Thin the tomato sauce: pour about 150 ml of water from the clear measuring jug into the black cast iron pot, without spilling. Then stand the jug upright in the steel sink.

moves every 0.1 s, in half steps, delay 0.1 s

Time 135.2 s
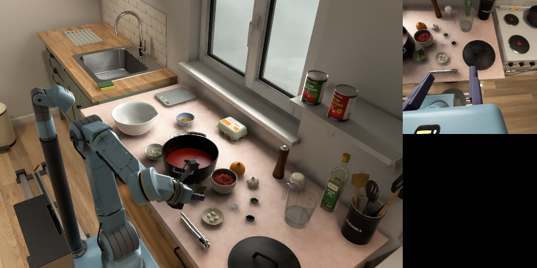C535 R512690438573556540561475425072e420666479

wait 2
R503500500
R504500498
R508500496502500501500
R512502494e500494480
R517502495504500501500e500494474
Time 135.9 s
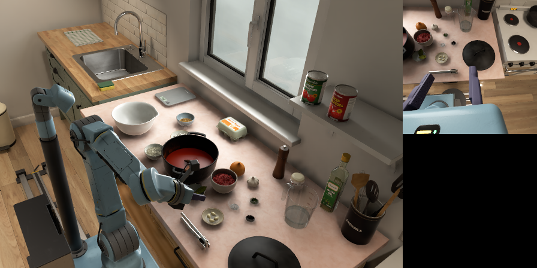C535 R513690438573556540561475425072e421666478

R519502495504500501500e503494474
R525502494504500501500e507492472
R528502494506500502500e511492470
R532506495506500502500e513492467
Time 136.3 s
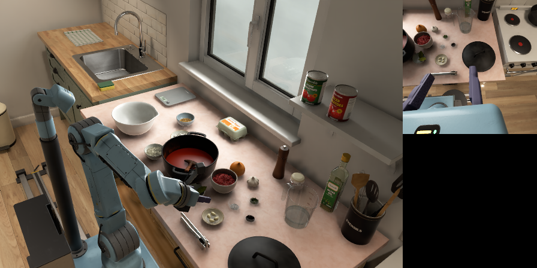C535 R517691437572555542561478424072e421664472

R537508496505502504500e516490464
R542508495505502504500e520490462
R547510499506502505500e524492460
R552514502506502505500e528492461
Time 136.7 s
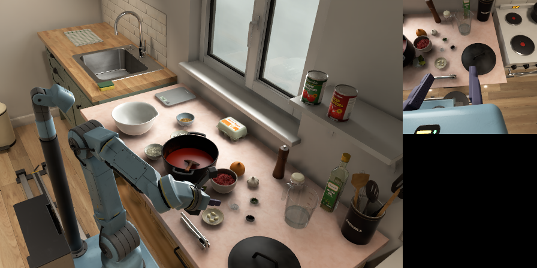C535 R525692436571555544561483423072e425662464

R555514505506502505500e532492462
R559518508506502505500e538494464
R563522514506502505500e543496465
R565522518506502505500e546496470
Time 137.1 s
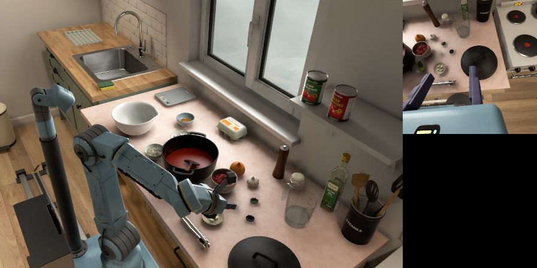C535 R537695437569556546561489421072e432660456

R567526525507502508500e551496474
R571530530507504508500e554498479
R568532536504504508500e555502485
R568534543502504507500
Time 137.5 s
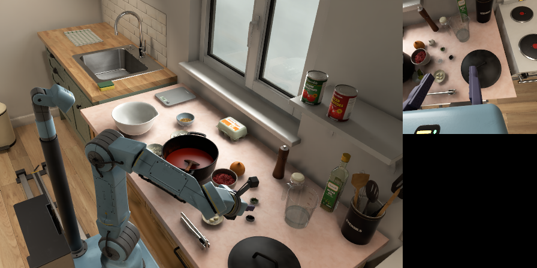C535 R552701442567557547560496420072e444660450

R569536549502504507500
R568540553502504507500
R564540561502504507500e563508511
R561542565502504507500e561510520
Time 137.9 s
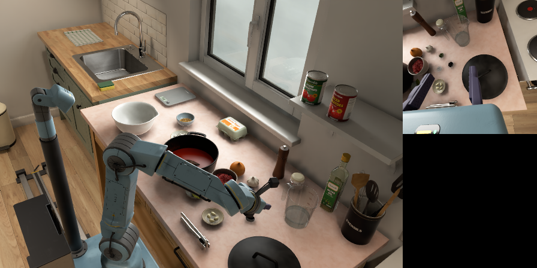C535 R567709452565560546557501418072e457661448

R560544575501504506500e563514527
R556548577498504506500e556514529
R546542574499504504500e551514532
R544542577498504503500e547516537
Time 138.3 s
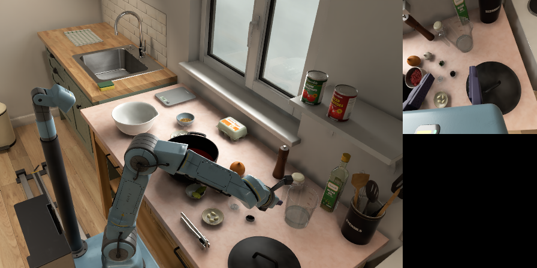C535 R580719467563563545555504416072e469664453

R540542579498504503500e543518539
R531540577e538518540
R526538577497502500500e534518542
R523536574497502500500e529518543
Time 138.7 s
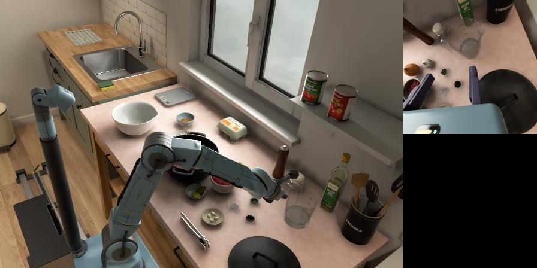C535 R588728484562566542553505415072e479667462

R519534573497502500500
R514532570497502500500
R511528564497502500500
R507524556498502499500
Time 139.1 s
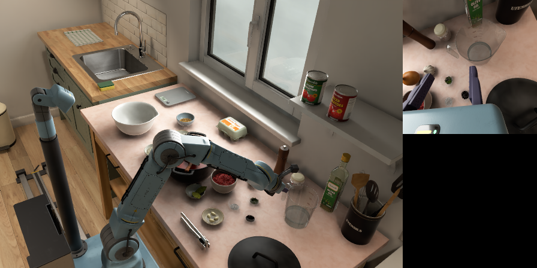C535 R593735500563567540551503414072e485671471

R505522552
R501520547498500499500
R502516540497500498500
R501512531e501510528
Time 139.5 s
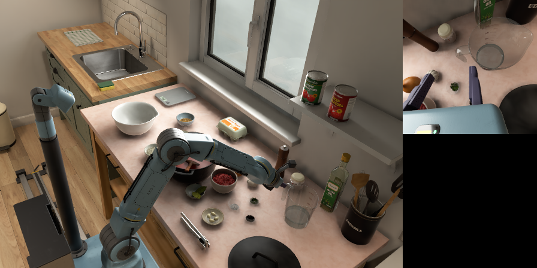C535 R594740511563567538550502414072e487674478

R501512524e501508524
R501508518e502506514
R501502508e501502506
Re499500502
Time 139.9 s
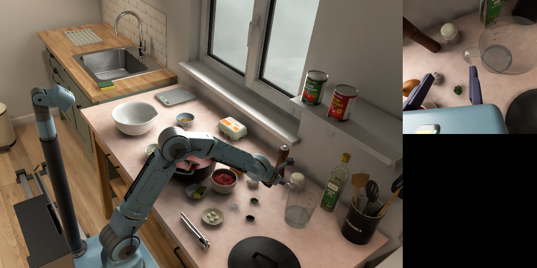C535 R594743517564567538550500414072e488676483

hold
hold
R502512501500502500460
R505526504
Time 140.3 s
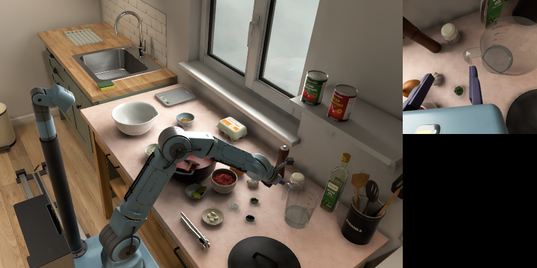C535 R594743517564567537550500413072e488676483

R511544506500502500500
R517556508500502500500
R523560516500502500500
R531556522500502500500
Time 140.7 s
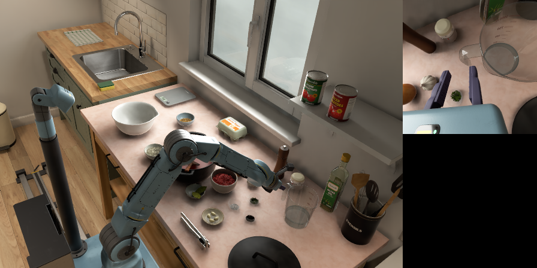C535 R597753519565567536549500413032e493679483

R531544525
R527534524
R522526520
R517518514
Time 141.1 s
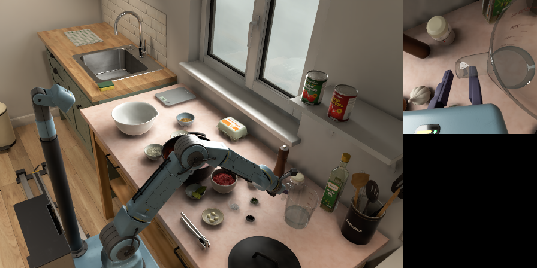C535 R603762524565567536548500412032e501686487

R509510507
hold
hold
R500498500500500500468
hold
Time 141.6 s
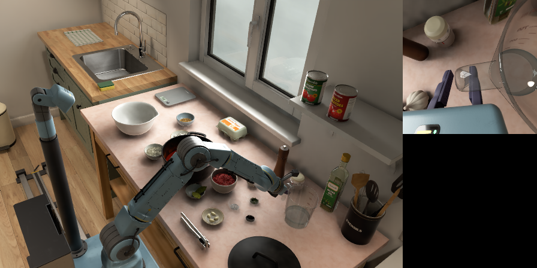C535 R605764525565567536548500412032e503689488

hold
hold
hold
hold
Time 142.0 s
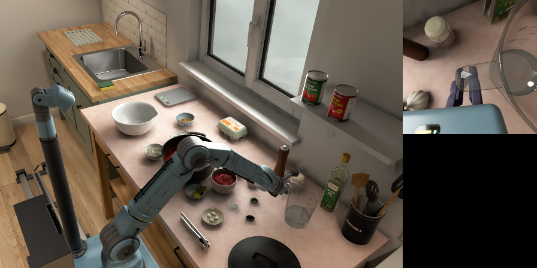C535 R605764525565567536548500412010e503689488

R499500502
R499490502
R495474503
R491452505
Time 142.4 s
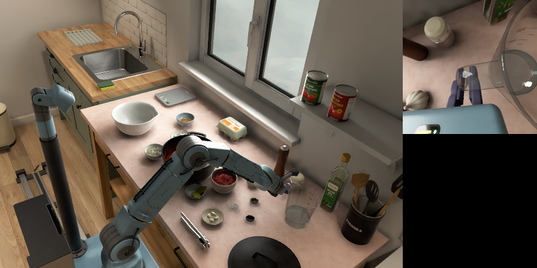C535 R605763525565567535548499412009e502689489

R486434505
R473426512497496498500
R457426519497492498500
R435440528498486499500
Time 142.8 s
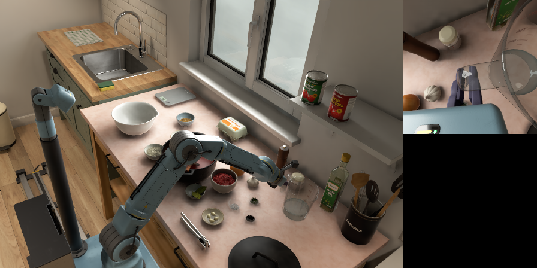C535 R601751527564567537549501413009e495684492

R418456537498482499500
R408468542498478499500
R401472545498476499500
R400474543498478499500
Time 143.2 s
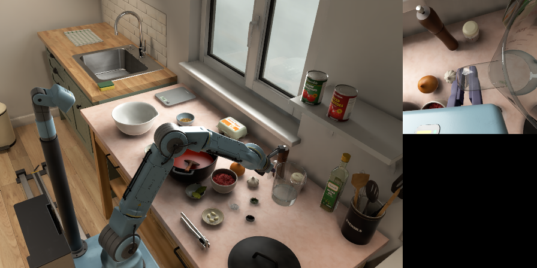C535 R585741535559567545559501420009e482676488

R400474543498478499500
R399472545498476499500
R400472543498476499500
R400474543498478499500
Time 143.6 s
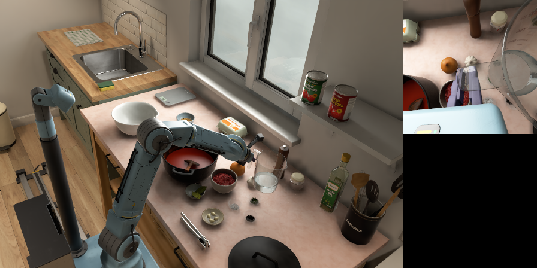C535 R563735545551567554572501431009e470669482

R399474545498478499500
R400474543500478500500
R401476545500480503500
R401476549502482504500
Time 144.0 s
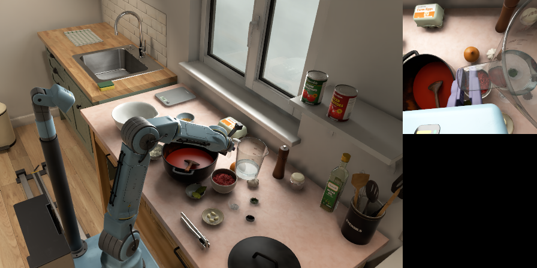C535 R542730554541567562582502443009e460664477

R402478550503484505500
R402478550504484508500
R404478552504486511500
R404478554506488512500
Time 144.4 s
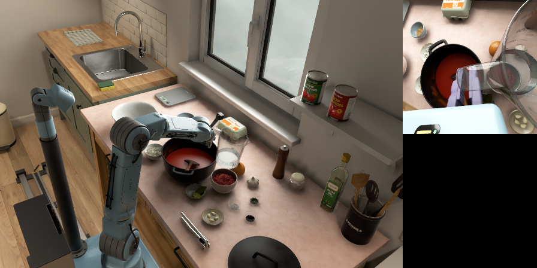C535 R520725565529567568588508454009e453663473

R404480554505490514500
R407480554505492514500
R403478556506492515500
R404480554506490515500
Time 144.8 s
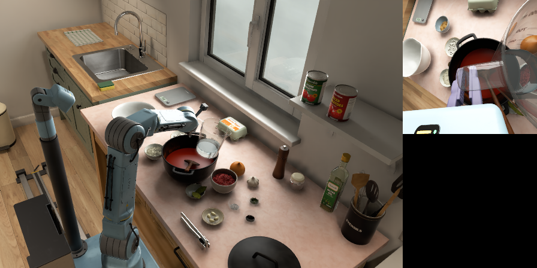C535 R499721577516567572590520461009e450662473

R406480556506490515500
R407480554506492515500
R404480554508492516500
R404480554508490516500
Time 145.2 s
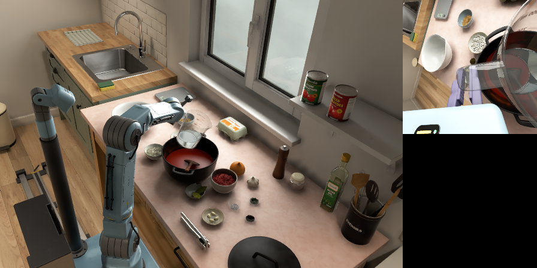C535 R479717589503565576589534468009e447663477

R410480554507490513500
R419482548506492512500
R432484538504494511500
R451488527504496508500
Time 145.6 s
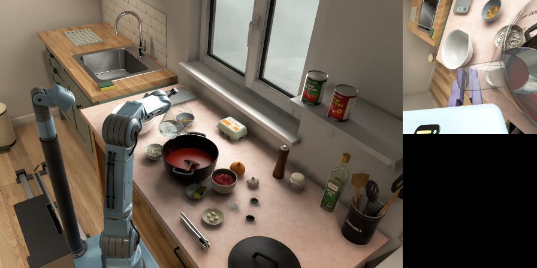C535 R459713601490560579586546476009e444665483

R468492518502498504500
R484496508
hold
hold
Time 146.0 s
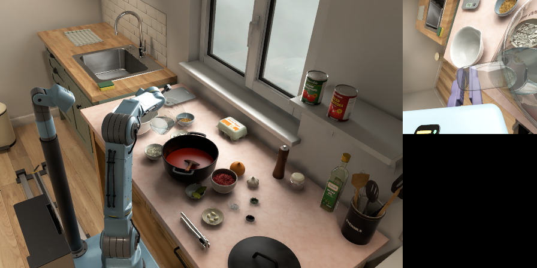C535 R451711606485558580584550479009e443665486

hold
R503496500502500504500
R504494498504500511500
R508492496505500517500
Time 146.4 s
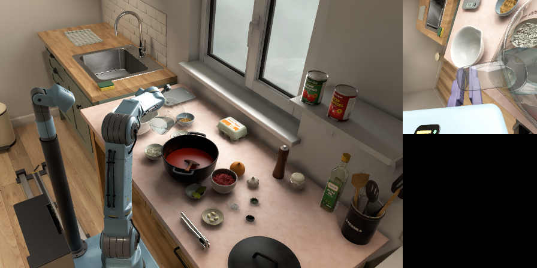C535 R451711605485557580583552479009e443665485

R511492496507500523500
R512494497506500528500
R515498497506500528500
R518498494508500529500
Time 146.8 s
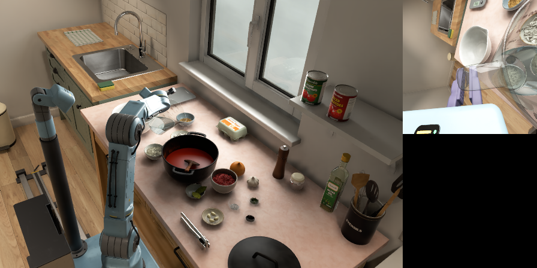C535 R453710605475550583572567482009e447665485

R522498492508500529500
R523500493506500528500
R521502496506500525500
R519502495506500522500
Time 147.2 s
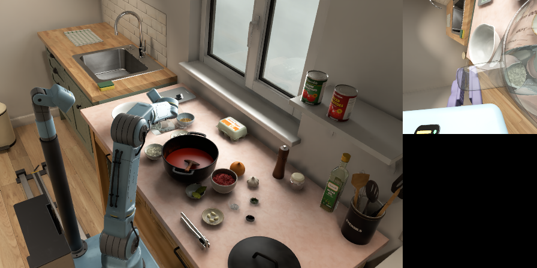C535 R457710604465538585556582486009e451666485

R519502495505500519500
R519504495504500518500
R519506495504500518500
R517504495505500514500
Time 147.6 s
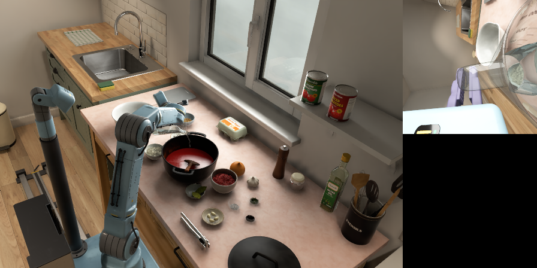C535 R461711603460529587542590489009e454667487

R514502495503500512500
R512502497503500512500
R512502497503500510500
R511502496501500508500
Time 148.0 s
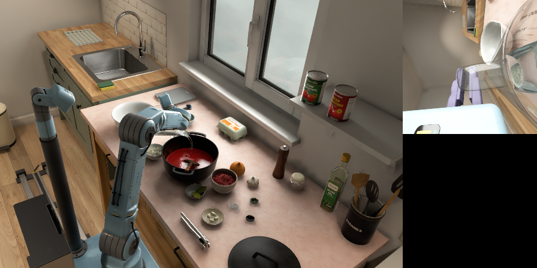C535 R465712602457522587532594492009e457668488

R508500496501500508500
R507500498502500507500
R507502498503500505500
R507500498502500504500
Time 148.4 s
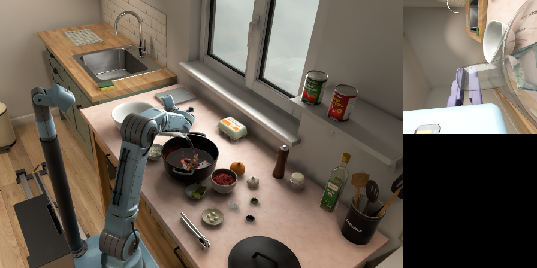C535 R467712601456518588526596493009e458668489

R506500499500500503500
R503500500500500503500
R501500498500500503500
hold
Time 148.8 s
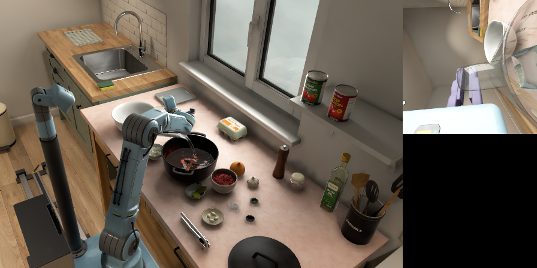C535 R468712601455516588524597494009e459669490

hold
R496498502500500497500
R490496503499500492500
R482494504496500482500
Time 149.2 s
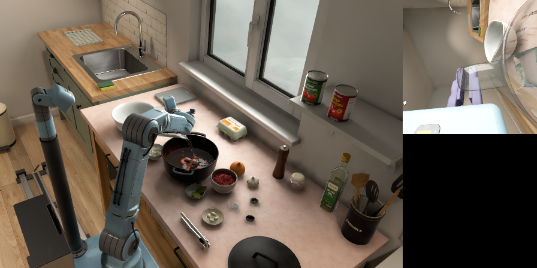C535 R468712601455517588524597494009e459668489

R473492505494500475500
R467490507492500471500
R465492508492500468500
R468492508492500465500
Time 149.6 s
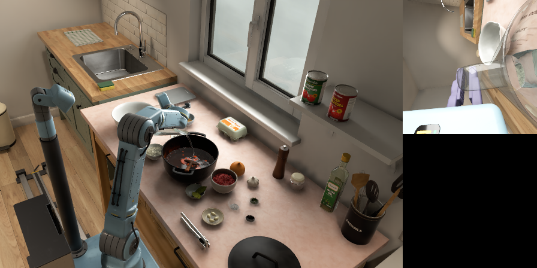C535 R462711602459528587540591490009e455667487

R472494506492500465500
R478498506492500465500
R487504507492500465500
R498506509493500464500
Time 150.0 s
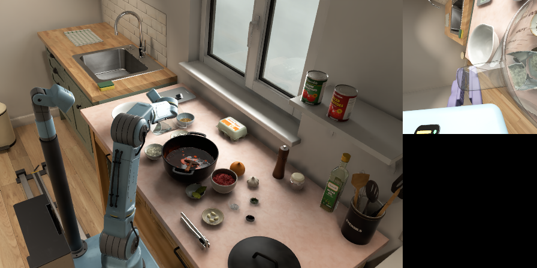C535 R456710604468543584562577484009e450666485

R511512509492500465500
R523516510492500465500
R529520512490500464500
R529520512492500465500
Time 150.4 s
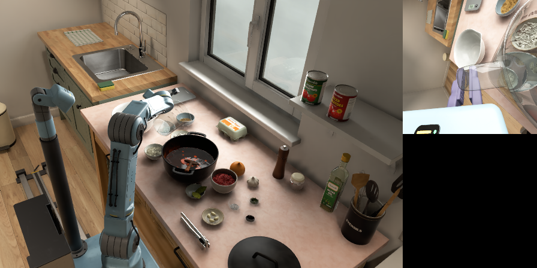C535 R458713606481555581580557480009e448666487

R530522511492500465500
R531520509493500464500
R530522511490500464500
R531522512490500464500
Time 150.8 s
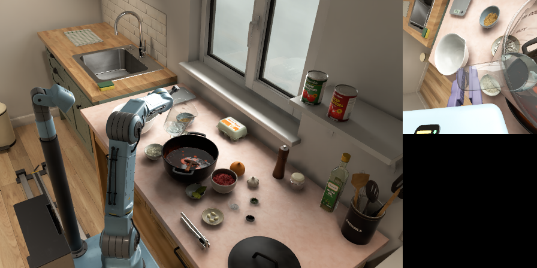C535 R464718609497563578592533477009e445668492

R530520511492500465500
R528516509492500468500
R524512509492500471500e466514524
R518510506496500479500e468512518
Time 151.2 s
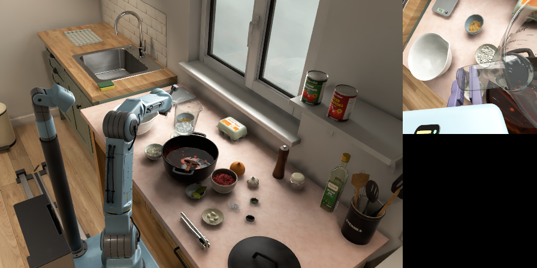C535 R471722611513567573597508476009e440670497

R510506503498500486500e479508511
R507502501499502492500e489504507
hold
R500500500500500497500
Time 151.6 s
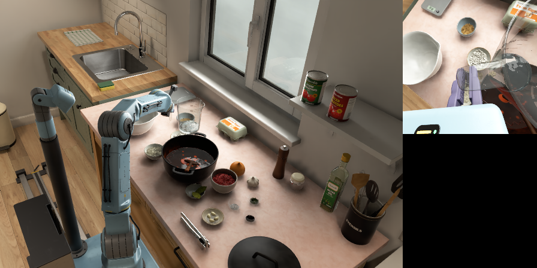C535 R473724612520567572597496476009e436672500

R501500498
hold
hold
R500498500498500499500
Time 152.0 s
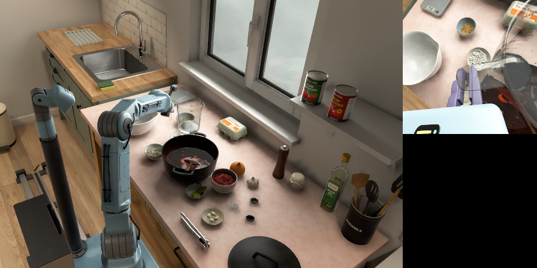C535 R473724612521567572597496476009e436672500

hold
B500501500
B500504500
B500508499
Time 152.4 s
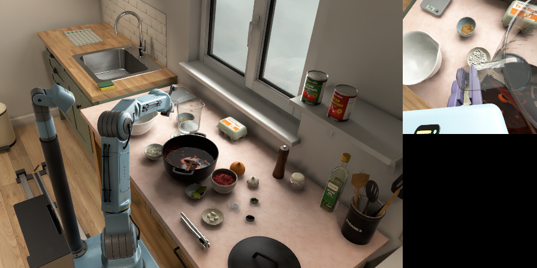C535 R473724612521567571597496476009e436672500

B500513499
B500517499
B500521499
B500525499
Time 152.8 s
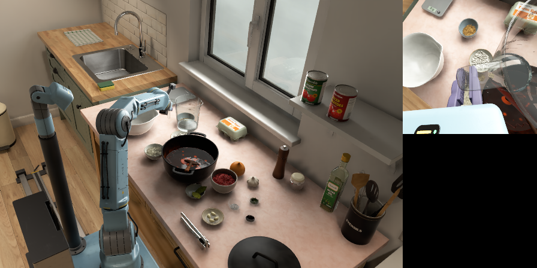C535 R471724616521567571597496476009e433672504

B500529498
B499533498
B499537498
B500540498
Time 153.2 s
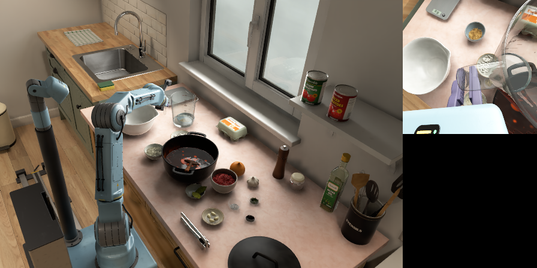C535 R465724626521567571597496475009e426672514

B500543497
B499547497
B499550497
B499553497
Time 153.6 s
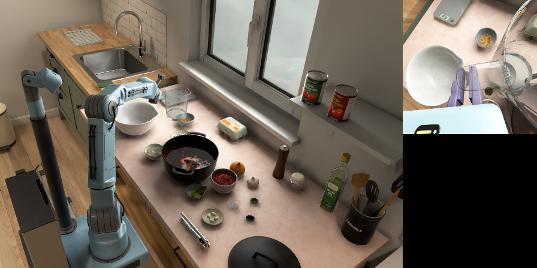C535 R455724641522567571597496474009e415672529

B499556497
B499559497
B498562496
B498564496
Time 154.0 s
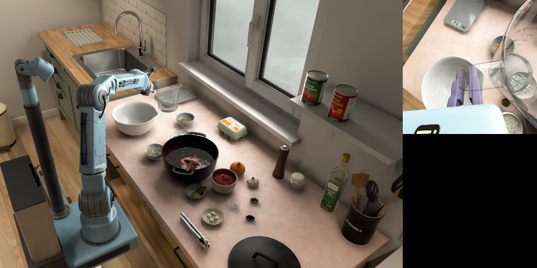C535 R442724660523567571596496474009e402672549

B498565496
B498567496
B498568496
B497571496
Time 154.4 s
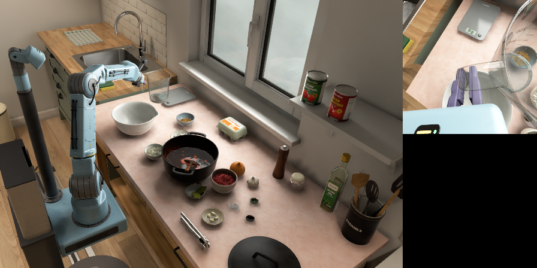C535 R428724682523567570596496472009e386672571

B496572496
B497573496
B497573496
B496573496
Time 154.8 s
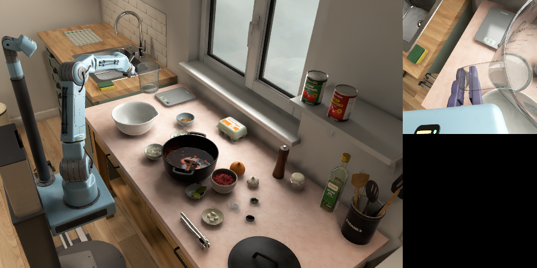C535 R411724707524567570596496471009e368672597

B496574496
B495575496
B495574495
B496573495
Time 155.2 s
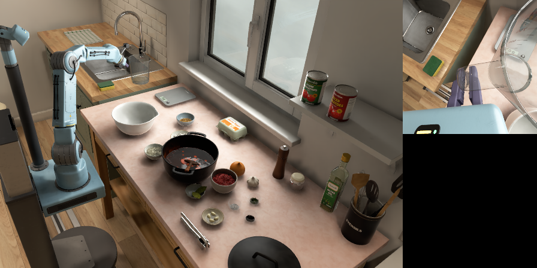C535 R395724732525567570595496470009e350672622

R503500500 B495572496
B494571496
B495569496
B495569496
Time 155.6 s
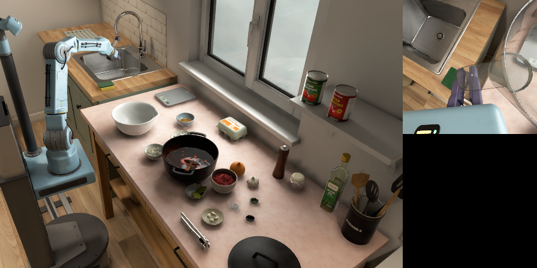C535 R378724757526567570595496469009e332672648

B494568496
B494566496
B495564496
B495561497
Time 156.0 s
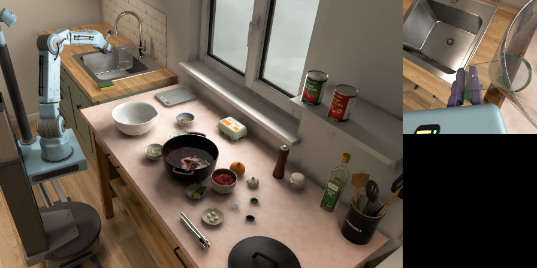C535 R363724780527567569594496468009e316672671

B494558497
B494556497
B495554497
B496550497
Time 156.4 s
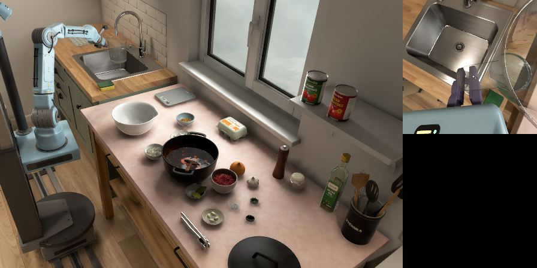C535 R349724800528567569594496467009e301672692

B495547497
B495544497
B496540498
B496537498
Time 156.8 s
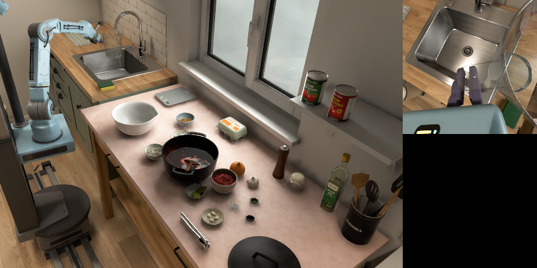C535 R338724817528567569594495466009e289672709

B496533498
B497530498
B497526498
B497521499
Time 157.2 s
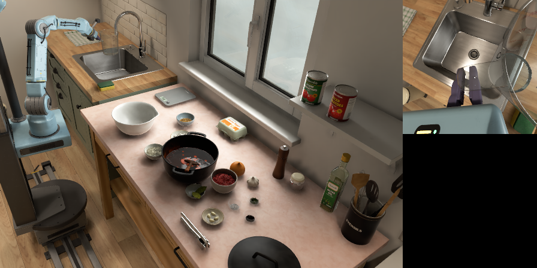C535 R331724828529567568594495465009e281672721

B498517499
B499513499
B499509499
B499505500
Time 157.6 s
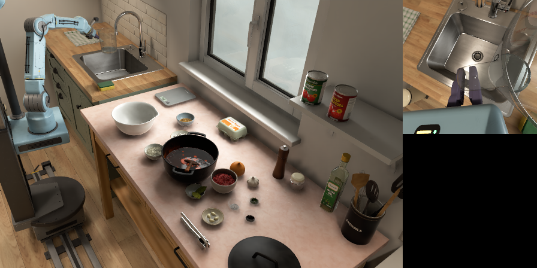C535 R327724834529567568594495465009e277672727

hold
hold
hold
hold
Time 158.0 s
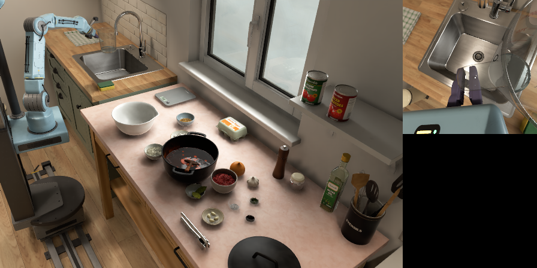C535 R326724835529567568594496465009e276672728

R500512503
R503526505498498499500
R506548512498494499500
R509564517501492498500
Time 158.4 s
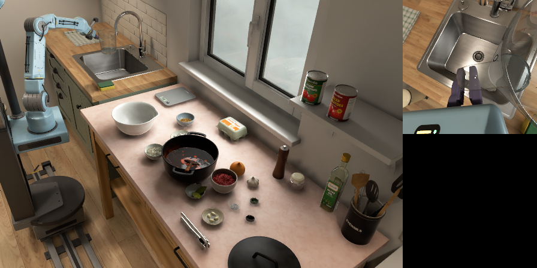C535 R326727836529567568594495465009e277673729

R511582521501492498500
R514594524498492499500
R519600528498490499500
R522596530501492498500
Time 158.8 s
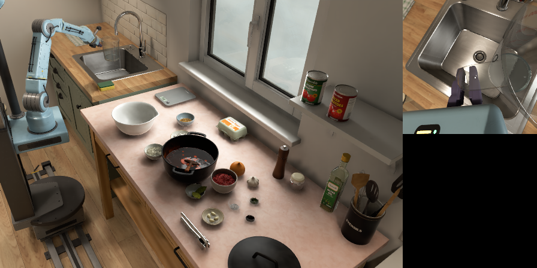C535 R329744841524567570596495471009e285677736

R528592532501494498500
R532586537
R538582542
R538580542
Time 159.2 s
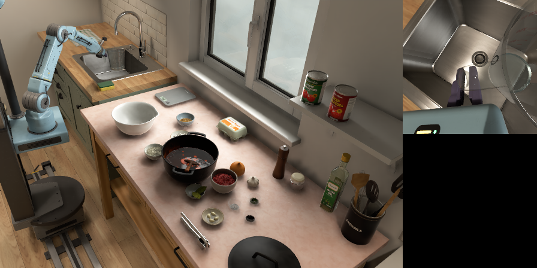C535 R335764848521567571597495476009e299688745

R541580542
R541576542
R541576542
R538576540
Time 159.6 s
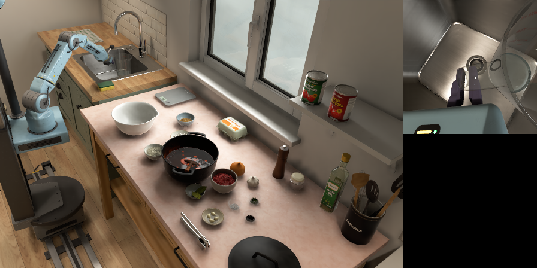C535 R344781857521567571597495475009e309703756

R528572529
R515566517
R505550507
R502538501
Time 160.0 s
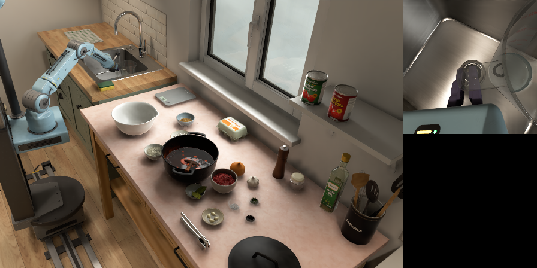C535 R350797863521567571597495475009e315718763

R500526500
R500520500
R500510500
hold
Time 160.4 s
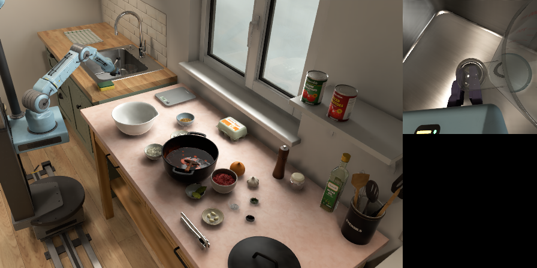C535 R350804864521567571597495475009e318722764

hold
hold
R498508499
R500512500
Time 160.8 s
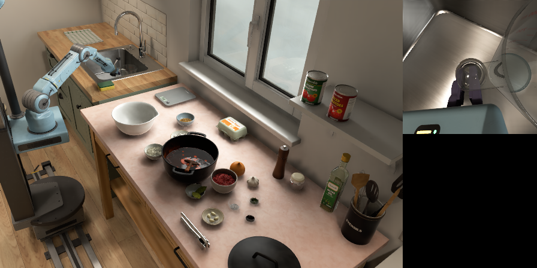C535 R350804864522566572597495475009e318723764

R500514500
hold
hold
R500508500499500504540
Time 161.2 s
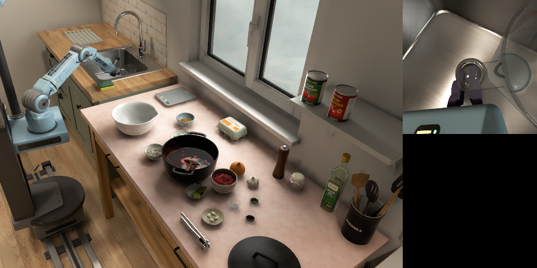C535 R350804864522566572597494475009e318723764

R501500498499500504540
R503488492500500503540
R501478483500498500540
R500470467500500500536
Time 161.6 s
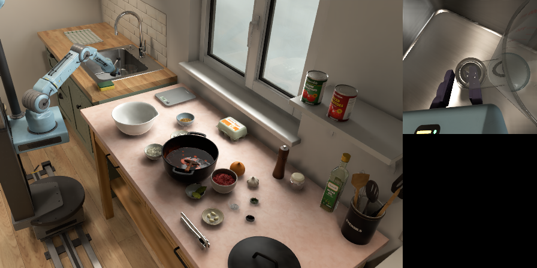C535 R350804863521567571597495475036e319722763

R493460457
R488448450
R482438448
R475426450
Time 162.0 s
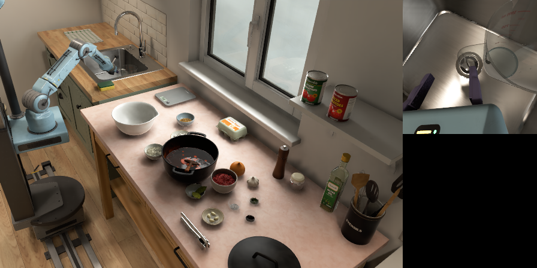C535 R349796854521567571597495475072e321711756

R469420458
R466416466
R462412470
R459408471
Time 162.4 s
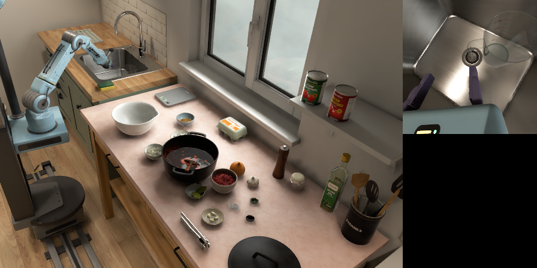C535 R343779845521567571597495476072e315695746

R463412473
R467424477
R475440480
R481456485e470476477
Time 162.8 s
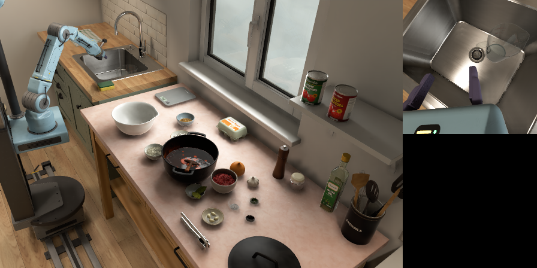C535 R335760839521567571597495476072e301682738

R487470490e485484483
Re491494493
R497496500
hold
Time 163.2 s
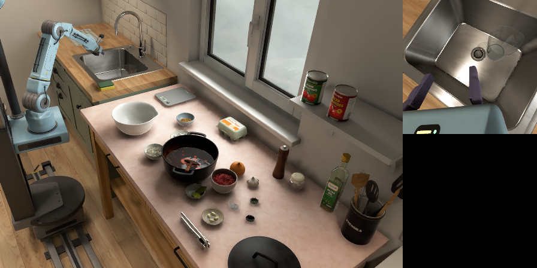C535 R332753837521567571597495476072e296678734

hold
hold
hold
hold
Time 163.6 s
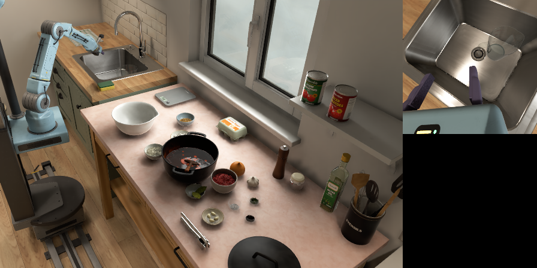C535 R332753837521567571597495476072e296678734

hold
hold
hold
hold
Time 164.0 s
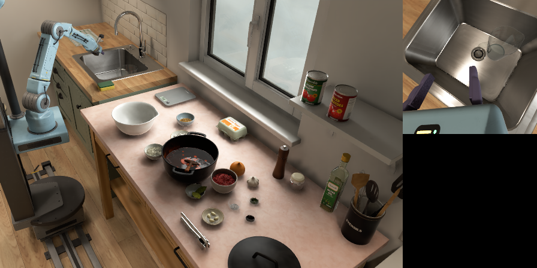C535 R332753837521567571597495476072e296678734

hold
hold
hold
hold
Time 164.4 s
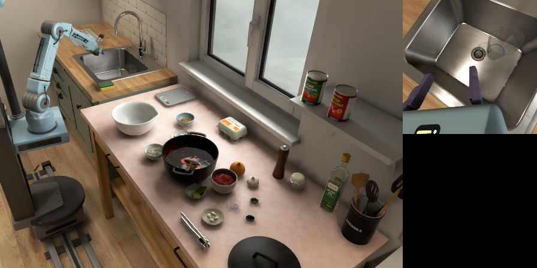C535 R332753837521567571597495476072e296678734

hold
hold
hold
hold
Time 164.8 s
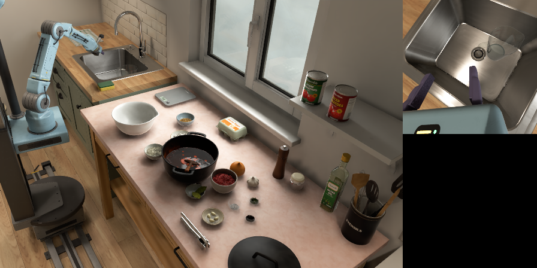C535 R332753837521567571597495476072e296678734

done
